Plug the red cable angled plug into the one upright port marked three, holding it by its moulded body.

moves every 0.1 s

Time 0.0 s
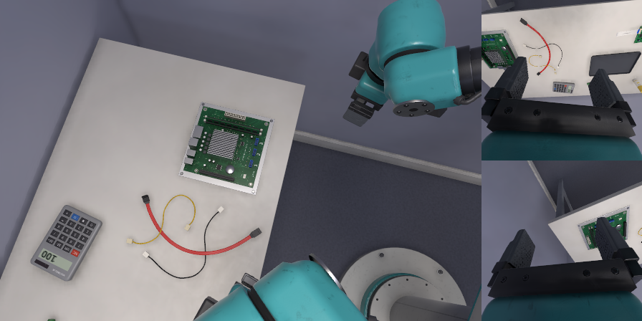C574 R558663327500600499450499413094 L498641233499600500451500413094

L500500500500500500487
L496504504501501501500
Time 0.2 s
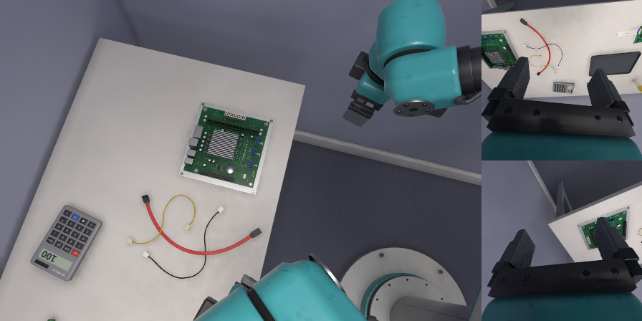C574 R558663327500600499450499413094 L498641233499600500450500413085

L489510511502503502479
L480517519502506503500
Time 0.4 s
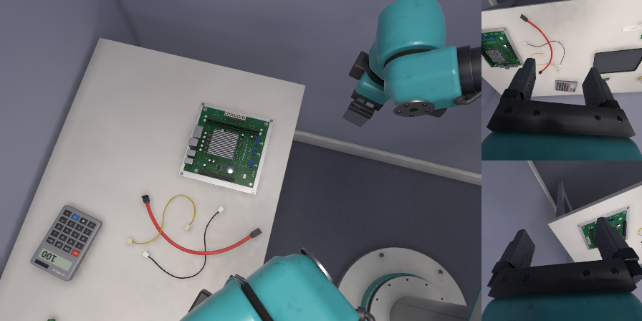C574 R558663327500600500450499413094 L494644236497600502448500415069

L473524527504508504483
L469528531505508504500
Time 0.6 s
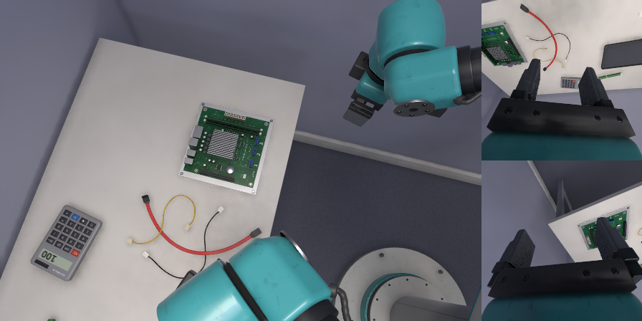C574 R558663327500600500450499413094 L488650242495600505442501418056

L468530532505508505483
L468530532505509506500
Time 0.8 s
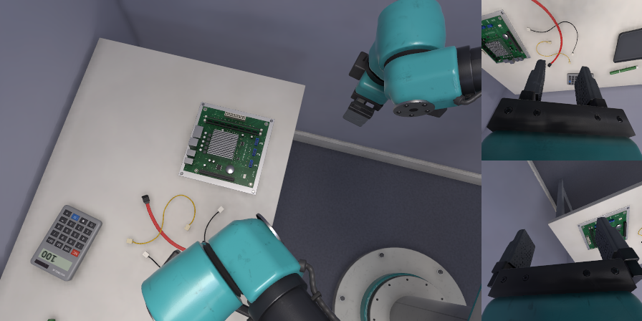C574 R558663327500600500450499413094 L481656249491599509437502422043

L468529532505509506483
L468530532505509505500
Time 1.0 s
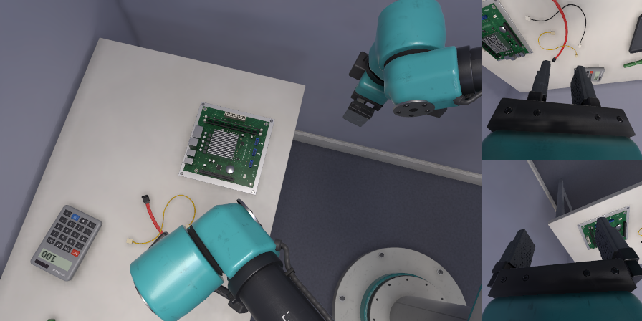C574 R558663327500600500450499413094 L474662257488598513432502427030

L469530532505509505500
L469531531505509506500
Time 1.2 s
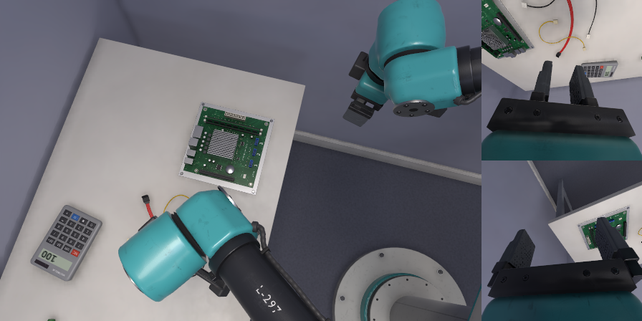C574 R558663327500600500450499413094 L468669263486598517427502432030

L470531530505509506500
L469533531505509505500
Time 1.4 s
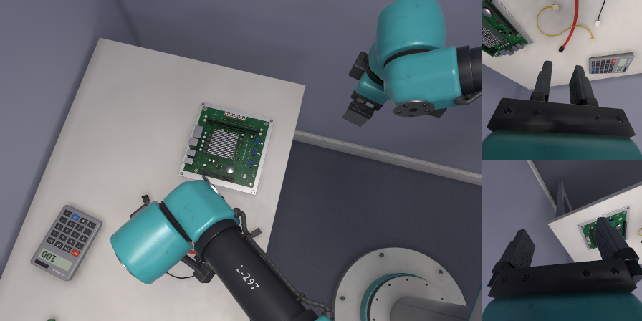C574 R558663327500600500450499413094 L461676270484596522422501437030

L471532530505509505500
L470534530505509506500
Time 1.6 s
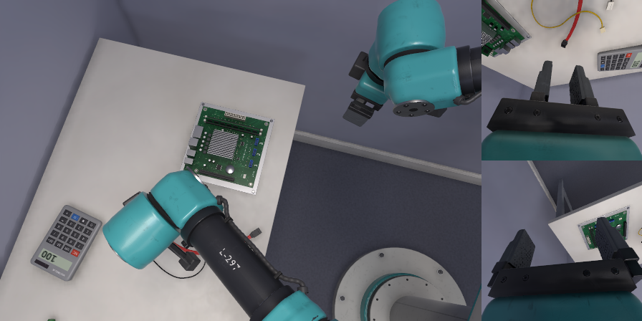C574 R558663327500600500450499413094 L454683277482595526418500443030

L472534529505509506500
L475534526505508505500
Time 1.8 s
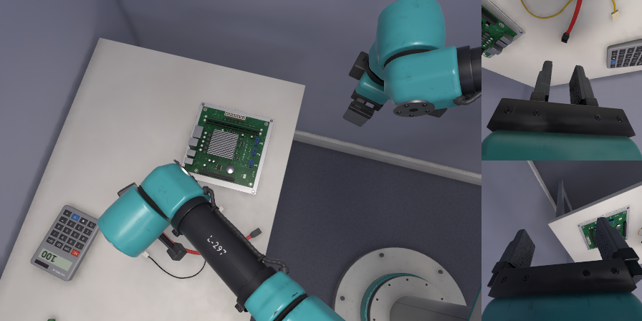C574 R558663327500600500450499413094 L449691283480593531414499448030

L479532522505507504500
L482529518504507504500
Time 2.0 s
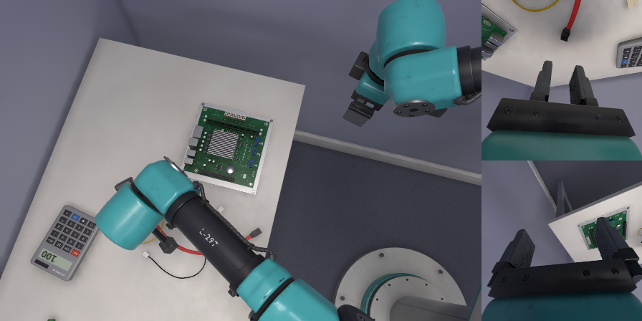C574 R558663327500600500450499413094 L445696286480592534412499452030

L487527513503506504500
L493522508503504503500
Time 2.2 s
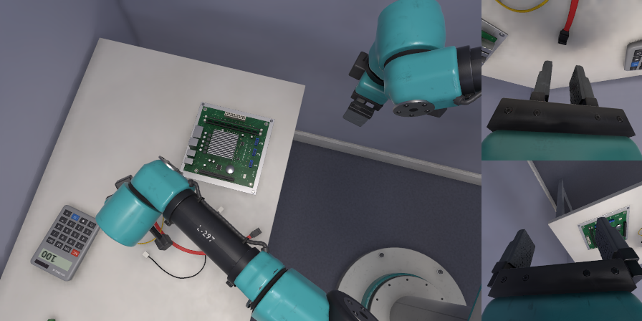C574 R558663327500600500450499413094 L442703290479590537410497457030

L496513504
hold
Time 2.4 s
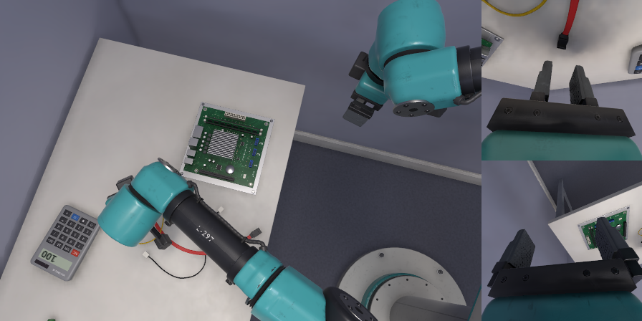C574 R558663327500600500450499413094 L442705290479590538410497458030

L499500500
hold
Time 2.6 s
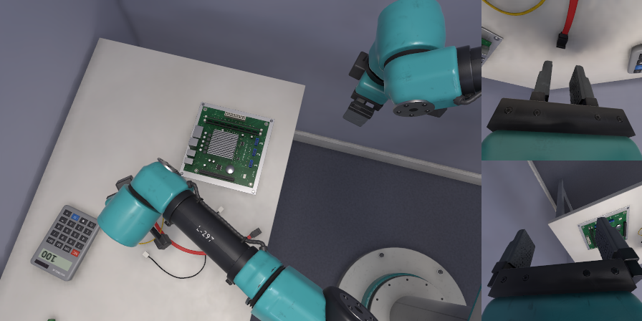C574 R558663327500600499450499413094 L441705290479590539410497457030

hold
L502508500500501500494
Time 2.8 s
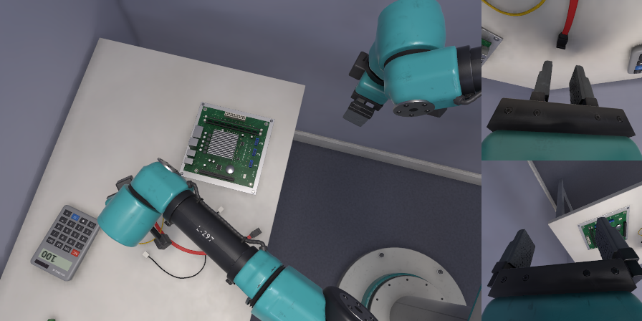C574 R558663327500600499450499413094 L441706290479590539410497458030

L503517500
L502520500500501500500
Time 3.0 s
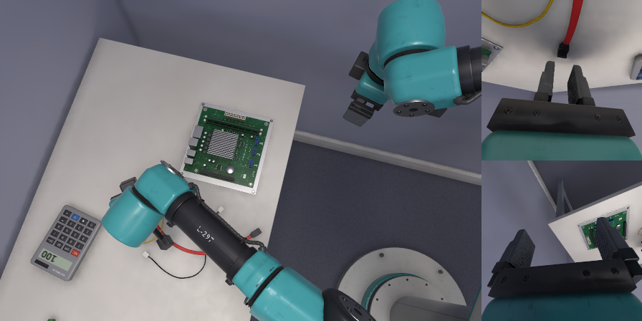C574 R558663327500600499450499413094 L442710290479590539409497458024

L501518500
L501514500
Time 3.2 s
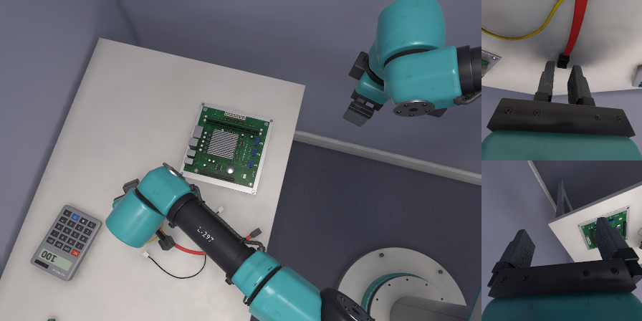C574 R558663327500600499450499413094 L442714290479590539409497459024

L500509500
L500505500
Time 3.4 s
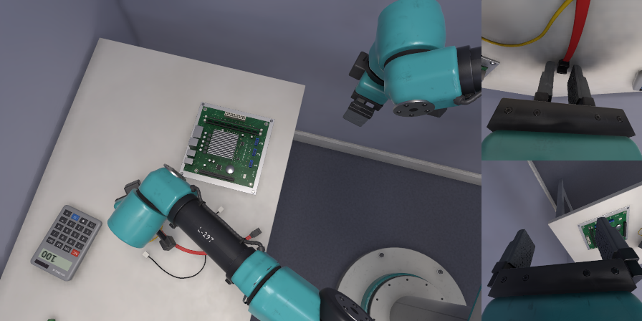C574 R558663327500600499450499413094 L442715290479590539409497459024

hold
hold
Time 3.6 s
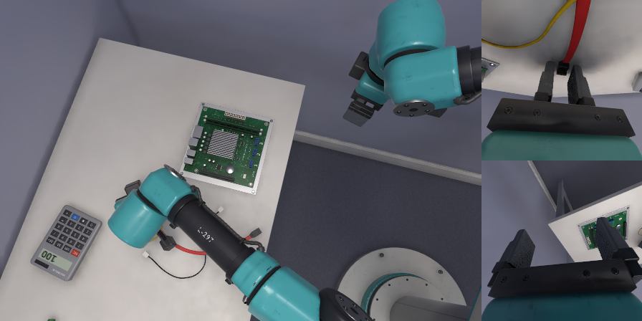C574 R558663327500600499450499413094 L442716290479590539409497459024

L500499500500500501476
hold
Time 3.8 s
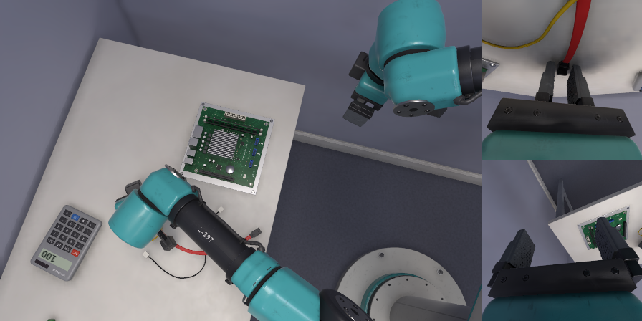C574 R558663327500600499450499413094 L442716290478589539409496459017

hold
hold
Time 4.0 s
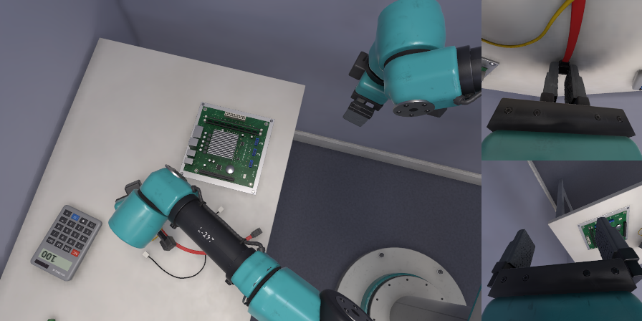C574 R558663327500600499450499413094 L442715290478589539409496459013

hold
hold
R492498497496501500487 L500496500501501500500
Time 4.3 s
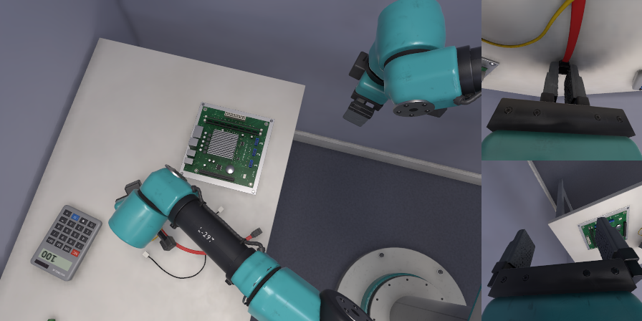C574 R557663327500600499450499413094 L442715290478589539409496459013

R482496494492503501474 L501489500502503501500
R472494490488505502500 L501481500506506503500
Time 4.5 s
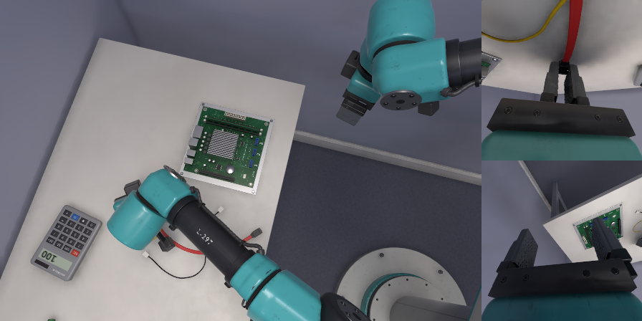C574 R552662325498600491448492415080 L443712291478588542408496462013

R466491487485507502471 L502475500510510505500
R462491486483507502500 L502473498512511505500
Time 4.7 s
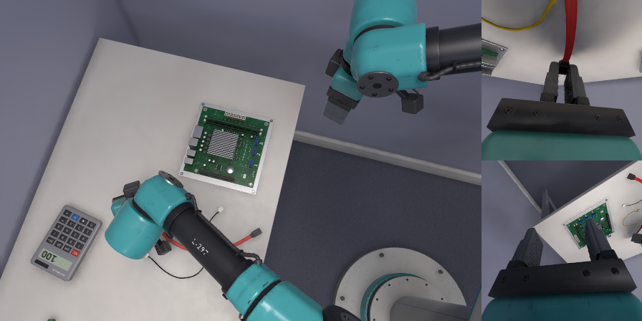C574 R544660322496598480444481420062 L443707290479583551405495469013

R462491485483507502477 L502471498512512506500
R462491484482507502500 L503471498513512506500
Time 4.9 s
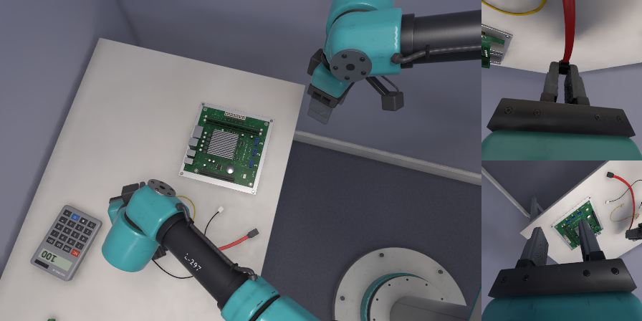C574 R536658319493594467440470426044 L444700290480577560403492477013

R463491484483507502482 L504472497513512506500
R462492484483507502500 L504471496513512506500
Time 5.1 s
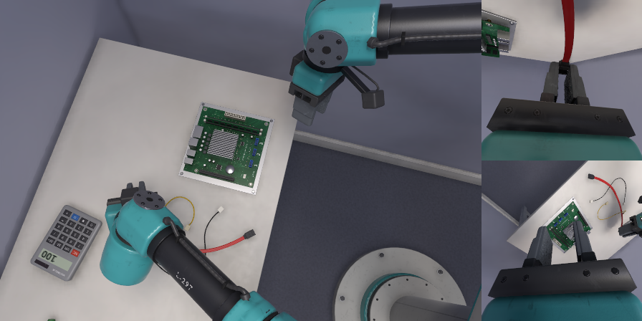C574 R527656315490589456437460434031 L444694289482570569402490485013

R463491483483507502500 L505471496512512506500
R464491483483507502500 L505471495513513506500
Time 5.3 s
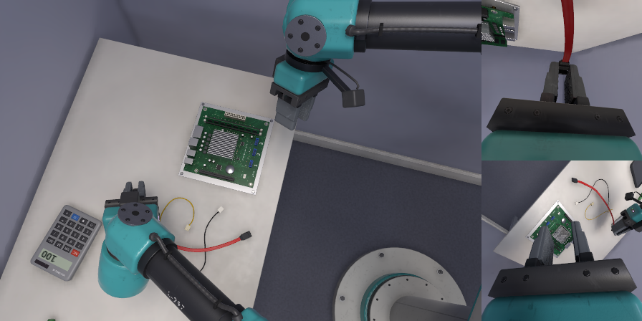C574 R519654311486582445434451443030 L446688288485563577401486493013

R464492483483507502500 L506471494513513506500
R466492482484506502500 L507472494513513506500
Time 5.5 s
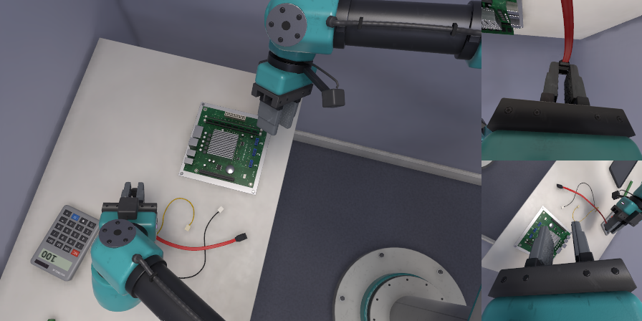C574 R512652308483575436432444452030 L447682287490555583402482500013

R467492482484506503500 L507472493513513507500
R467493481484507503500 L507473491513513507500
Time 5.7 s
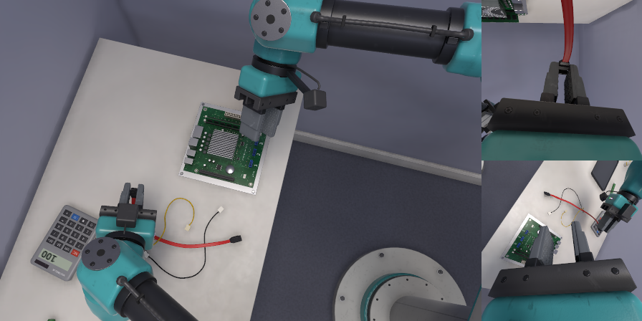C574 R504650303478566428432437463030 L449676285496546589403476508013

R469494481485507502500 L509473491513512506500
R470493481485506502500 L509474489513512506500
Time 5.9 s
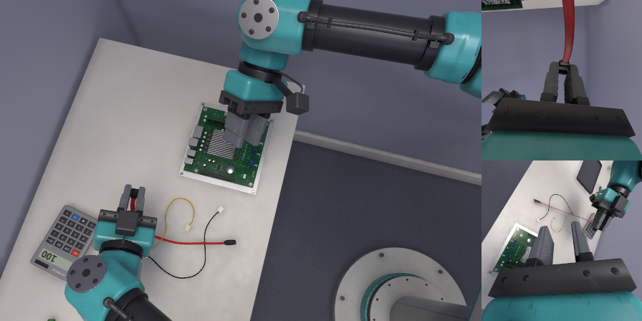C574 R497648299474558423431433473030 L451670283502537593405470514013

R471493480485506502500 L509473488513513506500
R472494480486506502500 L510475488513513506500
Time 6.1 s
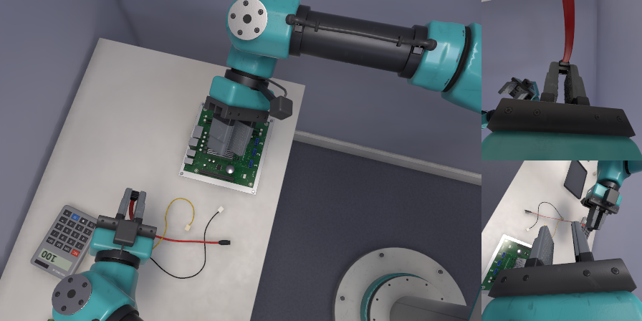C574 R491647295470549418431429484030 L453664281509529595409465519013

R473495480486506502500 L511475487513513506500
R475496480486506502500 L511475487513513506500
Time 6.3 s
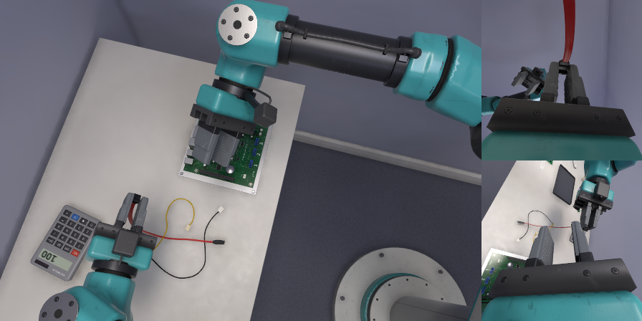C574 R485646290466539415432427494030 L455659278517520597413458524013

R477496480487506502500 L511477486512513506500
R477496480487505501500 L512478485513513507500
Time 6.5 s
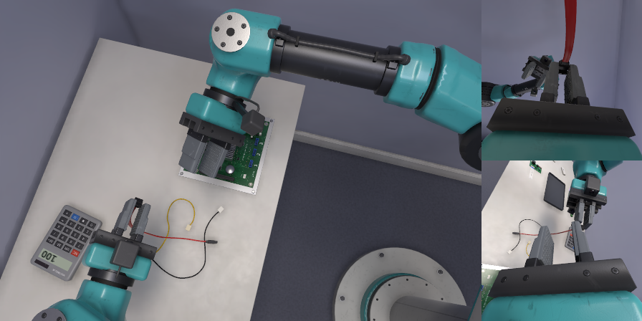C574 R480644286462531413432426504030 L458654275526512596417452528013

R478496479487505501500 L512477484513513507500
R480497479488505502500 L512478483513513506500
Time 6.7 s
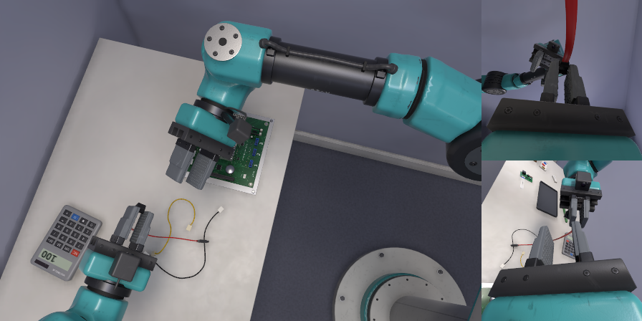C574 R476644281458522412433427513030 L461649271534504594423444531013

R482497479488505502500 L513479482513513506500
R484498479488505501500 L514481483512512506500
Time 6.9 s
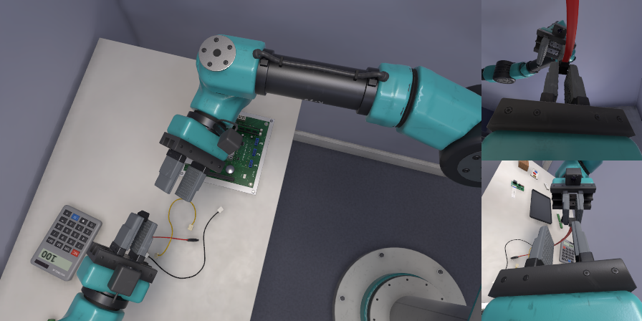C574 R472643276455513412435428522030 L464644268543497590429438532013

R485498479489505501500 L513482483512512506500
R489499484493503501500 L510486486510510505500
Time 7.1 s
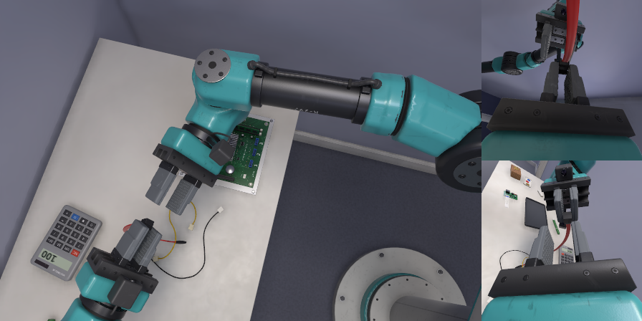C574 R469643273453507412436429529030 L466641265549493587433433532013

R493500490496502501500 L507491490506507503500
R497500494 L504495494503504502500
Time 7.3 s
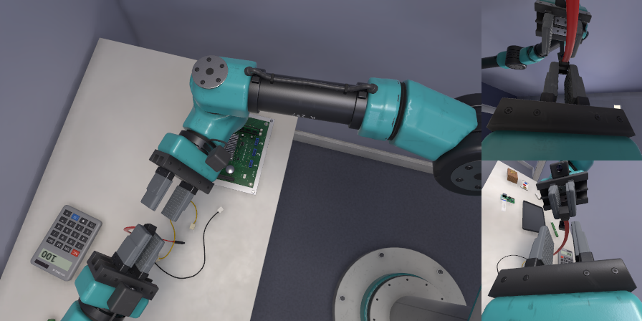C574 R467643270451504413437430532030 L468638262555490583437430533013

R499500498 L501499498
hold
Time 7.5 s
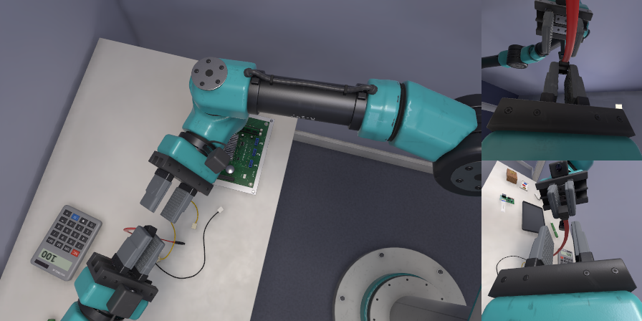C574 R467642270451504413437429532030 L468638262555489583438429533013

hold
hold
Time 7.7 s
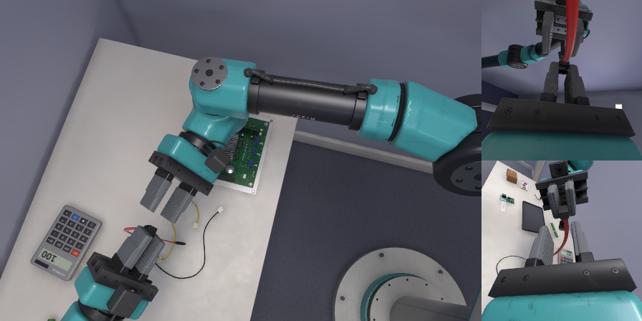C574 R467642270451504413437429532030 L468638262555489583437429533013

hold
hold
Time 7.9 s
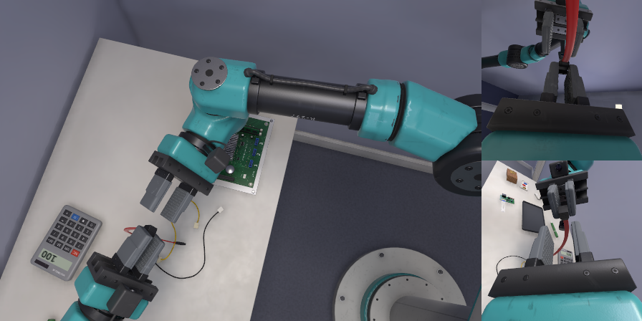C574 R467642270451504413437429532030 L468638262555489583437429533013

hold
hold
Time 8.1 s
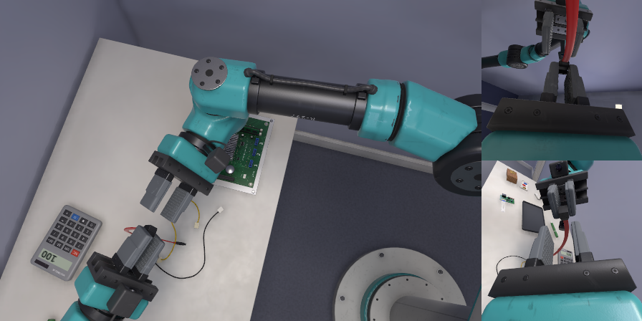C574 R467642270451504413437429532030 L468638262555489583437429533013

R498498497
R496496493499499500500
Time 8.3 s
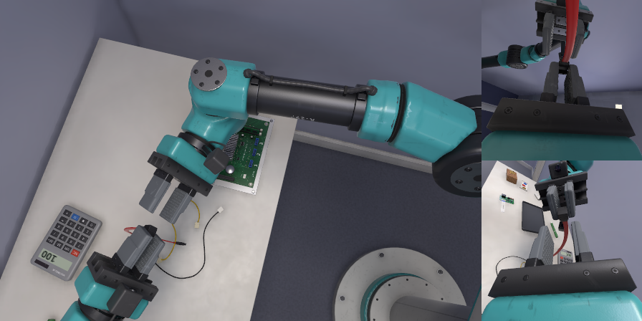C574 R467642269451504413437429532030 L468638262555489583437429533013

R495495491
R495495491499500501500
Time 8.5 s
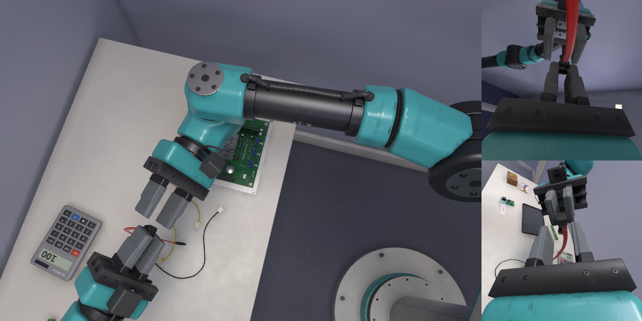C574 R466641267452503412437430532030 L468638262555489583437429533013

R496496492499500501500
R497499494
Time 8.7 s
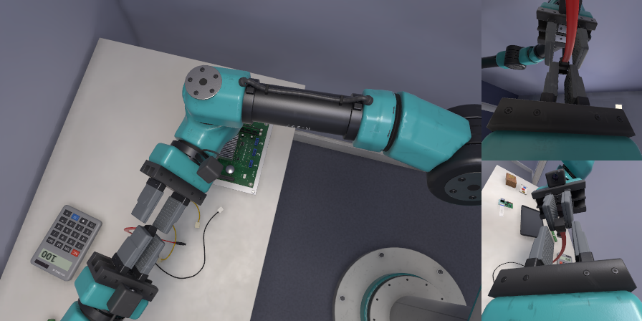C574 R465640265452502412437430533030 L468638262555489583437429533013

R498500497
hold
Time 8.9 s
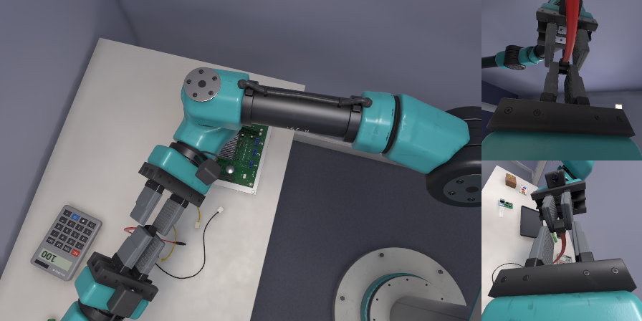C574 R464640265452502412437430533030 L468638262555489583437429533013

hold
hold
R500500500500500500470
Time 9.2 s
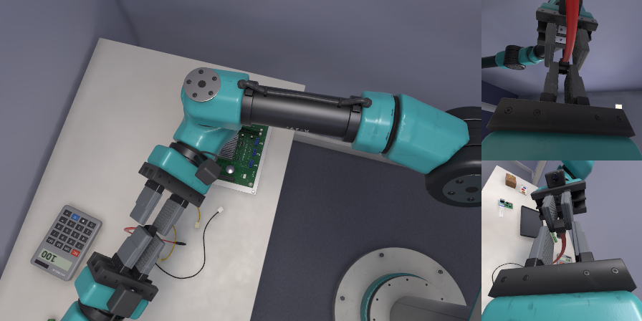C574 R464640265452502412437430533030 L468638262555489583437429533013

hold
hold
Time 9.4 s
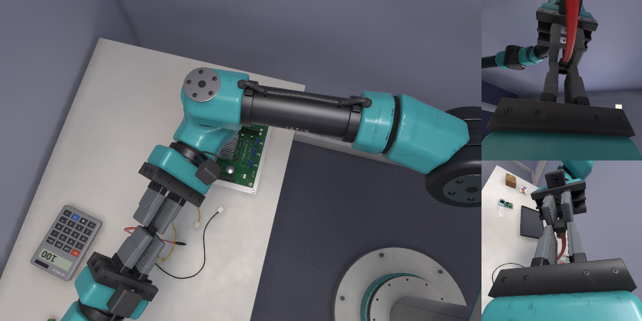C574 R464640265452502412437430533015 L468638262555489583437429533013

hold
hold
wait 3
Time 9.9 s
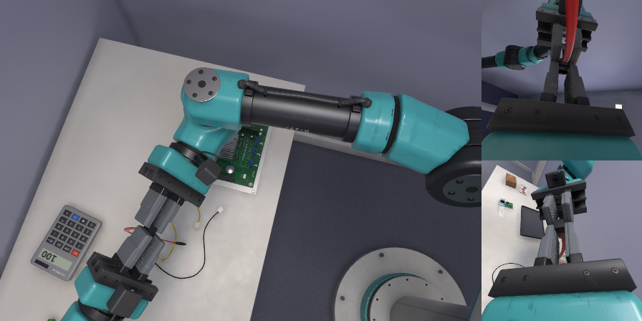C574 R465640265452502412437430533013 L468638262555489583437429533013

L500500500500500500511
hold
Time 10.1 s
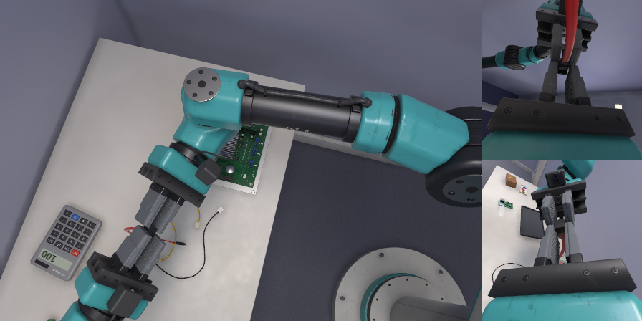C574 R464640265452502412437430533013 L468638262555489583437429533020

hold
hold
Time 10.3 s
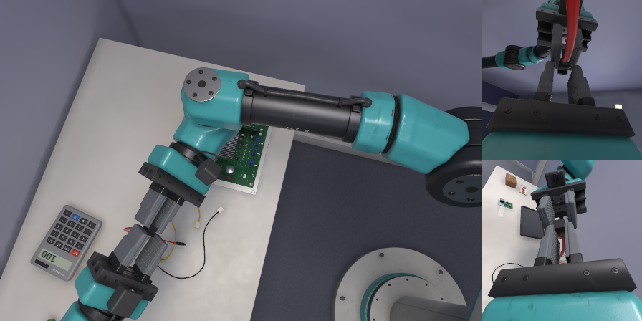C574 R464640265452502412437430533013 L468638262555489583437429533024

R502500503501499500500 L498501496500500500506
R506501509504498501500 L494501490
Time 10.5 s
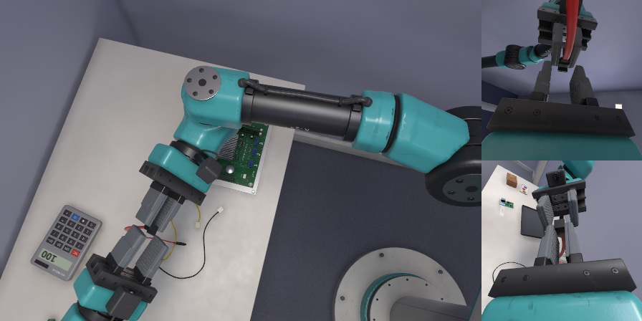C574 R465640265452503412437429532013 L467639261555489583437429533030

R510503516509497501500 L490502484500500500510
R514505522514496502500 L490502480
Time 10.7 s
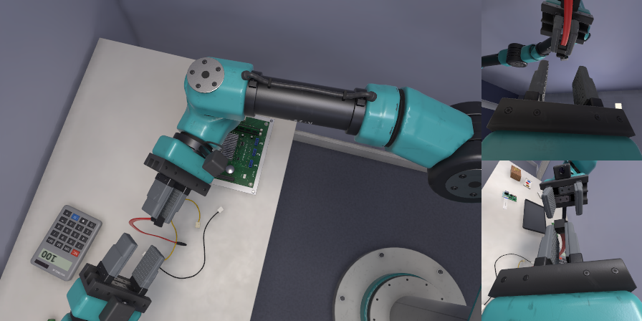C574 R468641270455510411437426524013 L465639257555490583437429533040

R517507526517495502500 L491503480500500499511
R519509527518495502500 L493502482
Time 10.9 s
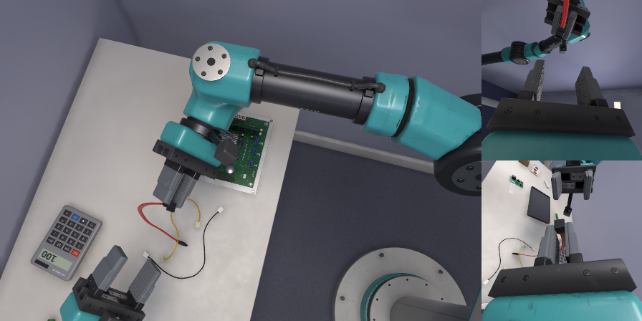C574 R472643276458521412438422511013 L463640253555489583437430533050

R518511525518494502500 L495502486500500500511
R518511524518494502500 L497501488
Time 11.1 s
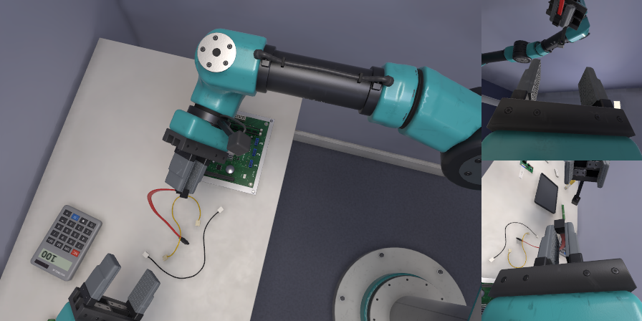C574 R476646281461532414439421498013 L462640250555489583437430533060

R518513524517495502500 L499500490
R518515524518495502500 L500500491
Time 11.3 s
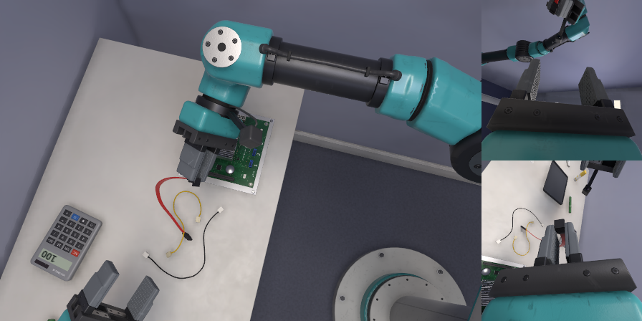C574 R480649287463542417441421486013 L462640247555489583437430532060

R517516523518494502500 L500501492
R518517524518494502500 L500501493
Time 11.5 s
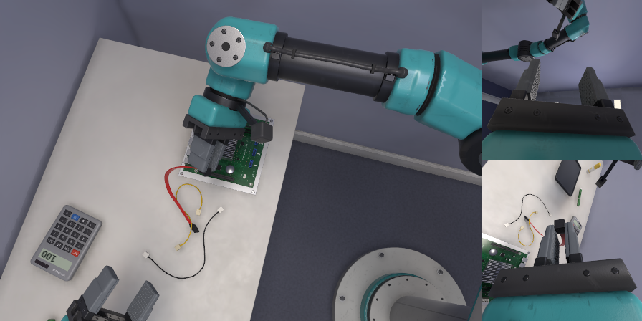C574 R484652292466553422443422472013 L462640246555489583437430533060

R517517523517495502500 L501501494
R517518522518495502500 L501501495
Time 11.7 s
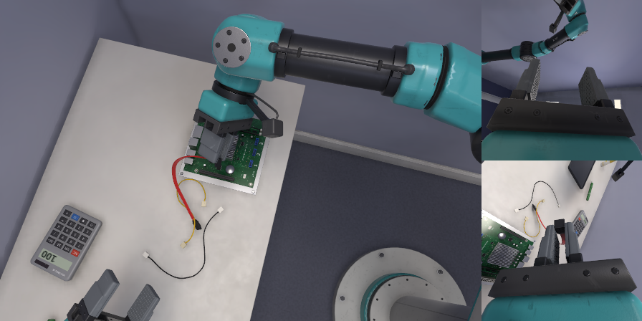C574 R487656297468562429446426460013 L462641244555489583437430533060

R517519521518495502500 L501500495
R516520521518495502500 L501500496
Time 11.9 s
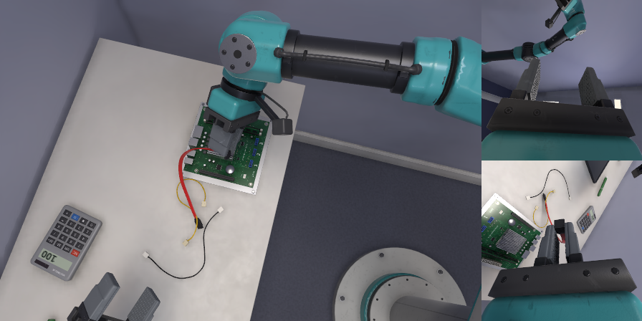C574 R491661302469571436449431448013 L462640243555489583437430533060

R515522521518494502500 L501500497
R514522520518494502500 L501501498
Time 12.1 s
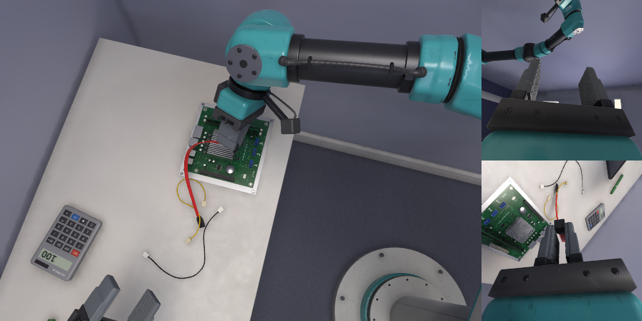C574 R494666306471578445453438437013 L462641243555489583437430533060

R514524520518495502500 L502500498
R513524518517495502500
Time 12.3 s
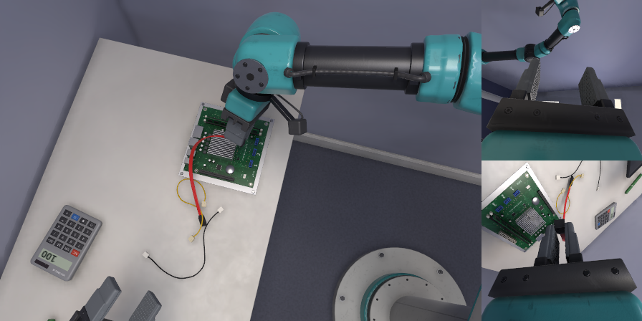C574 R497671311471584455456446428013 L463641242555489583437430533060

R512525517517495502500 L501500499
R511527516518495502500 L501500499
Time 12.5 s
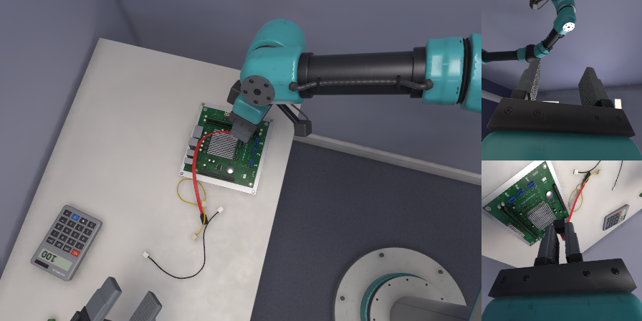C574 R500677314471589465460456420013 L463641242555489583437430533060

R510527515518495502500
R509528513518495502500 L501500500
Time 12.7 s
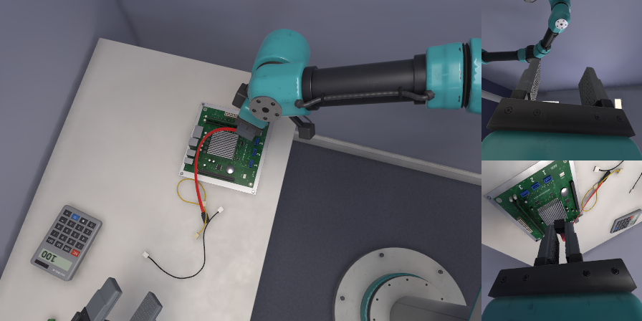C574 R502682317471592473463464415013 L463641242555489583437429533060

R508529512518495502500
R506529510518495503500 L500500499
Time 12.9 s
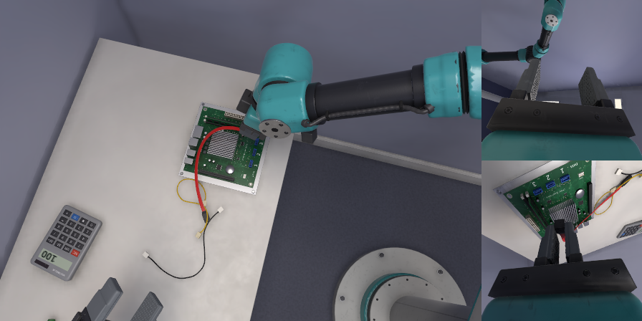C574 R504690320470595488468478408013 L463641242555489583437430533060

R504530508517495503500
R503528506516496502500
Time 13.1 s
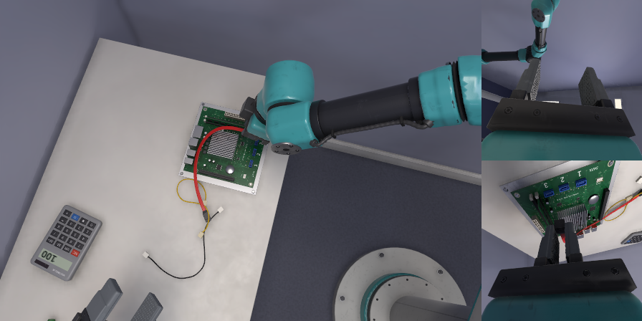C574 R504694322469595496471487405013 L463641242555489583437430533060

R502526504513496502500
R501520501508497502500
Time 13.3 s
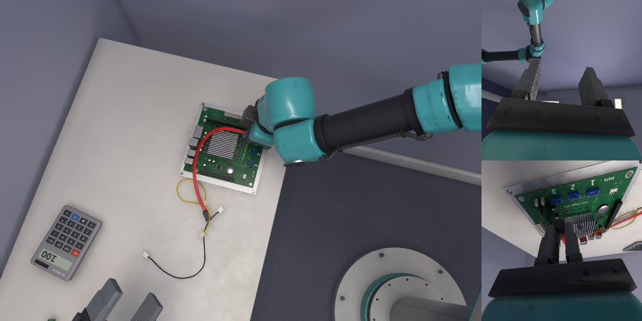C574 R505701323468594506475498403013 L463641242555489583437430533060

R500513500504499501500
R500506500
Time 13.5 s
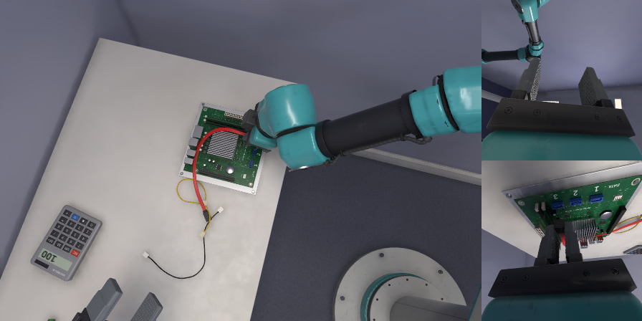C574 R505703323467594508475500403013 L463641242555489583437430533060

hold
hold
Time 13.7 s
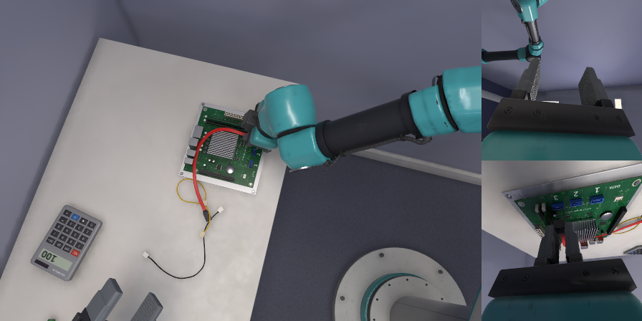C574 R505704323467594508475500403013 L463641242555489583437430533060

hold
R500505501501500500500
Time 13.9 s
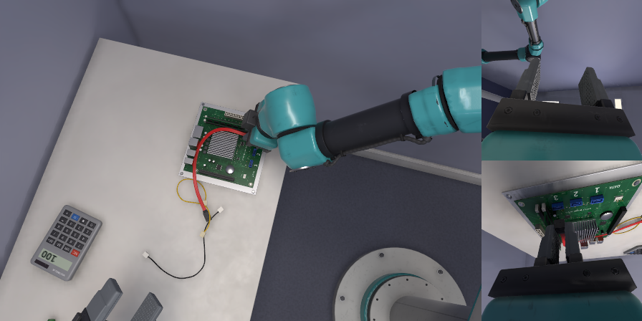C574 R505704323467594509475500403013 L463641242555489583437430533060

R500511501
R500512501501501500500
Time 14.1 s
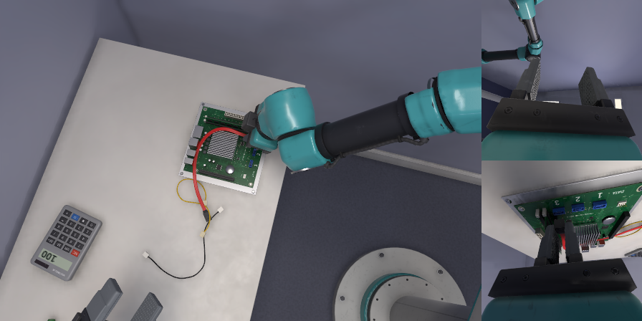C574 R505707323467594509475501403013 L463641242555489583437430533060

R500508500
R500505500
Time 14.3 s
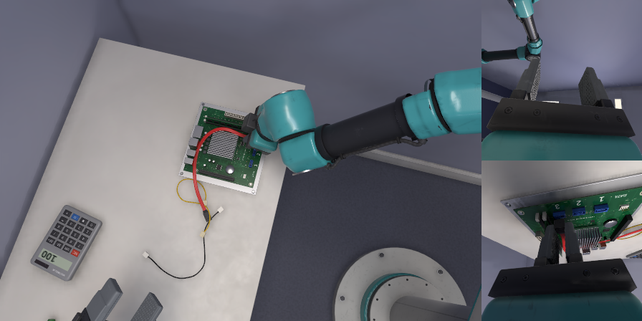C574 R505708323467594510474501403013 L463641242555489583437430533060

hold
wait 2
R499501500
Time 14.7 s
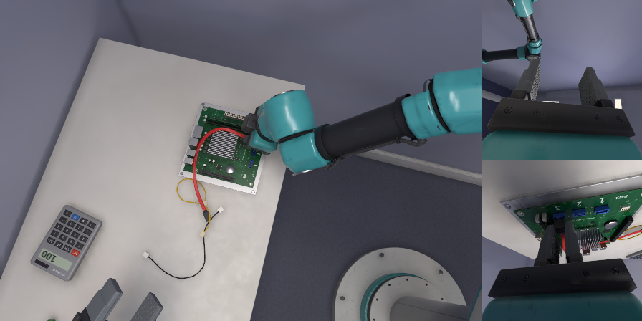C574 R505709323467594510474501403013 L463641242555489583437430533060

R499503500
R500504500
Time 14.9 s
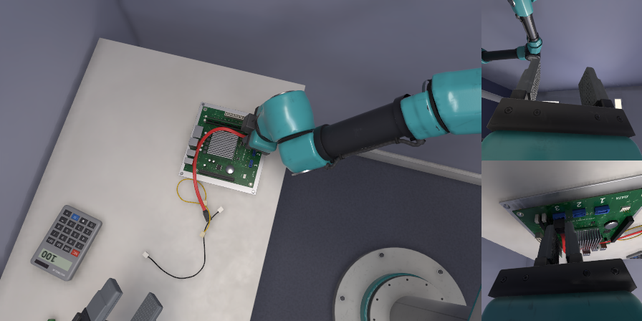C574 R505709323467594510474501403013 L463641242555489583437430533060

R499504500
R500505500
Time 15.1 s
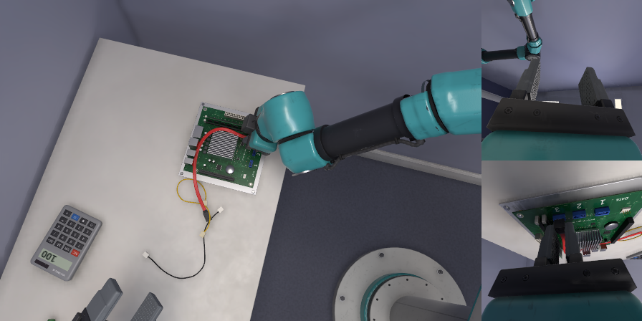C574 R505709323467594510474501403013 L463641242555489583437430533060

R500507500
R500509500
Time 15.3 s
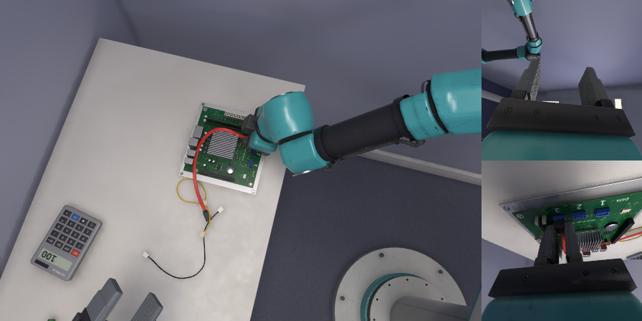C574 R505710323467594510474501403013 L463641242555489583437430533060

R500511500
R500512500
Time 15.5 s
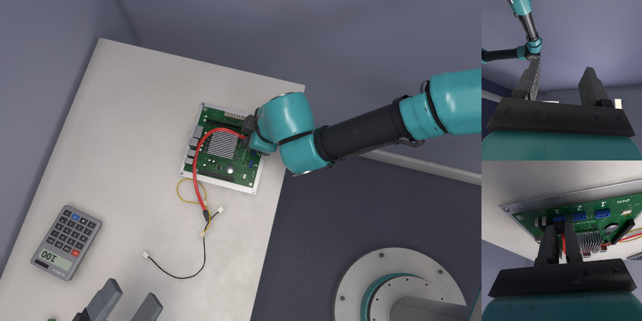C574 R505711323467594510474502403013 L463641242555489583437430533060

R500512500
R500511500
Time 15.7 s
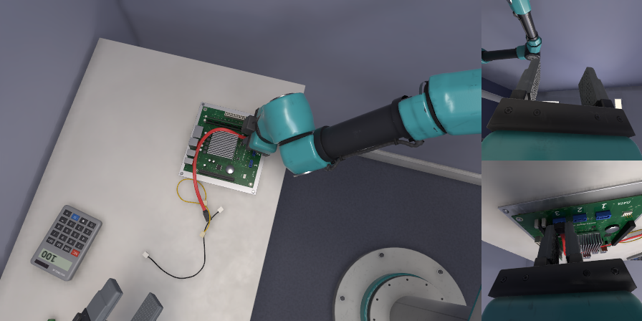C574 R505711323467594510474502403013 L463641242555489583437430533060

hold
R500506500
R500501500
R500500500
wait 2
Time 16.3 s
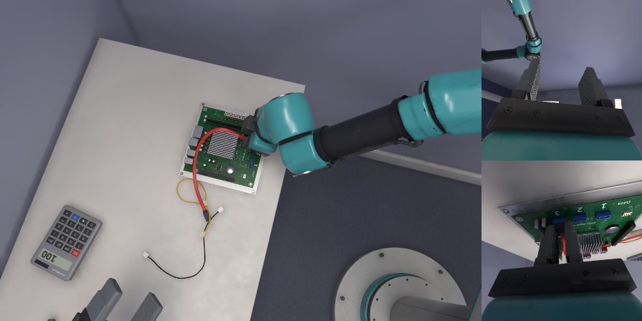C574 R505711323467594510474502403013 L463641242555489583437430533060

R500500500500500500510
R500500500500500500504
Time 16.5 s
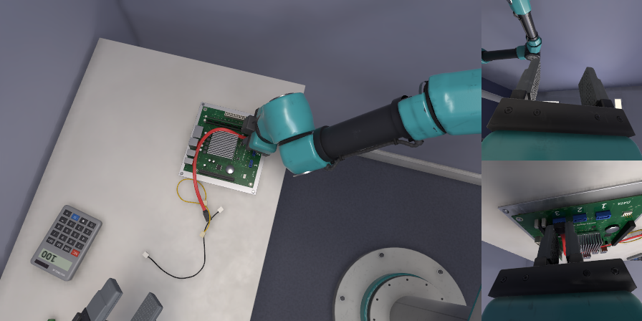C574 R505711323467594510474502403017 L463641242555489583437430533060

hold
hold
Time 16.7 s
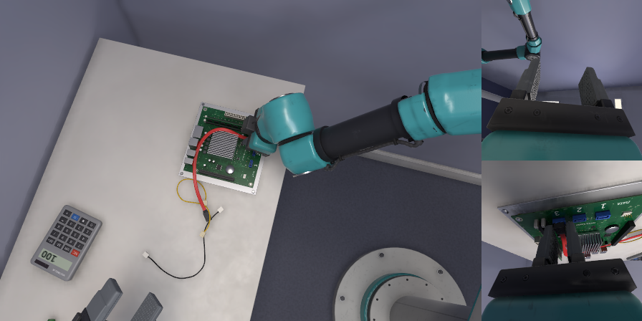C574 R505711323467594510474501403017 L463641242555489583437430533060

R500500500
hold
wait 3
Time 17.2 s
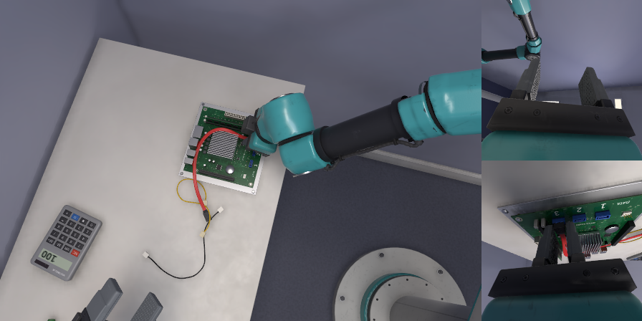C574 R505711323467594510474501403017 L463641242555489583437430533060

R500492501
R500484501
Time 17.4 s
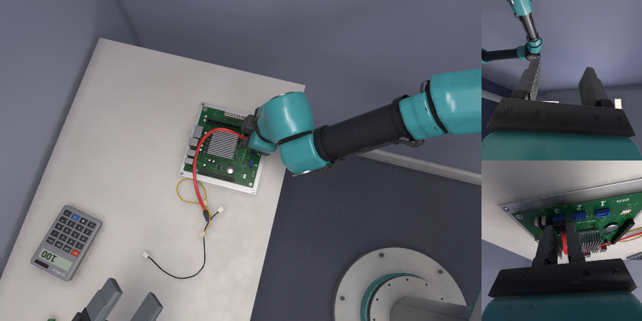C574 R505709323467594510474501403017 L463641242555489583437430533060

R503472499
R508464497500500500513
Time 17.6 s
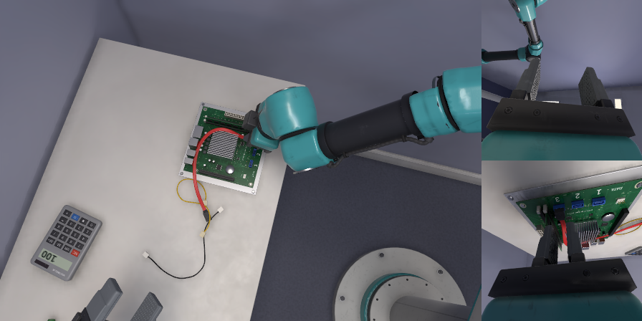C574 R506702323467594510474501403018 L463641242555489583437430533060

R514457496
R518458496500500500523
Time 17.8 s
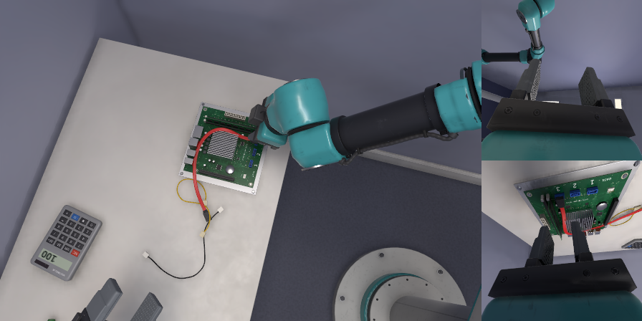C574 R509692322467594510474501403034 L463641242555489583437430533060

R518465496
R514477496
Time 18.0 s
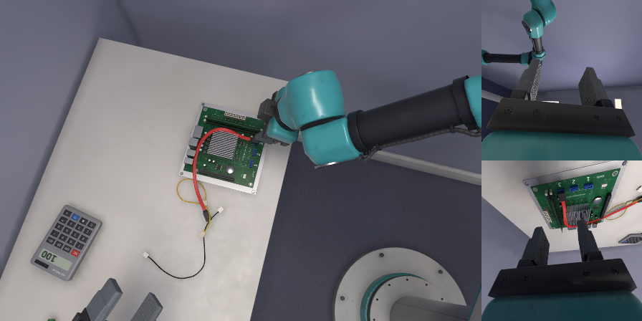C574 R513686321466594510474501403045 L463641242555489583437430533060

R507489497
hold
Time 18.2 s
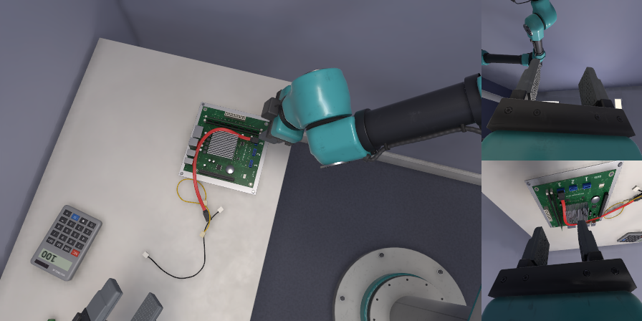C574 R514684321466594510474501403045 L463641242555489583437430533060

hold
hold
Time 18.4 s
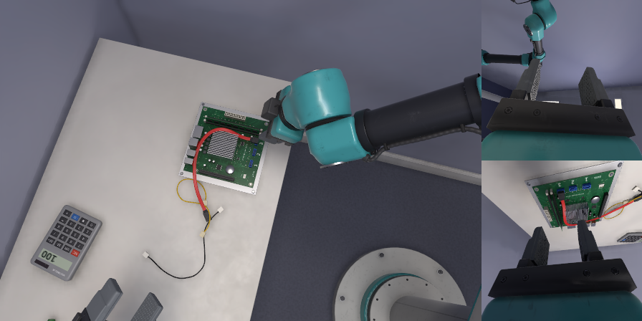C574 R514684321467594510474501403045 L463641242555489583437430533060

hold
hold
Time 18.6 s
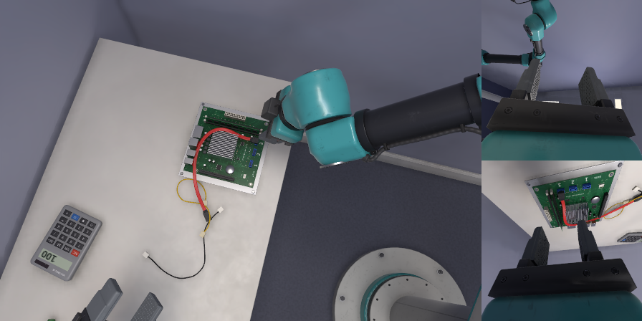C574 R514684321467594510474501403045 L463641242555489583437430533060

hold
hold
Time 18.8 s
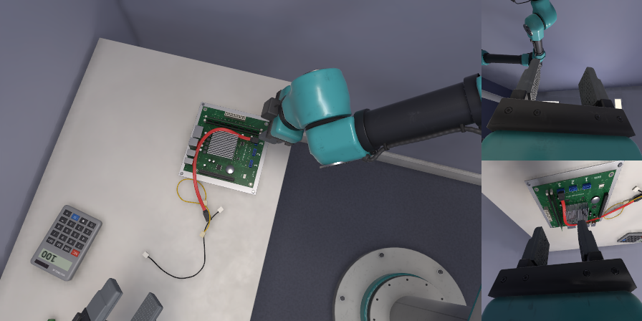C574 R514684321467594510474501403045 L463641242555489583437430533060

done
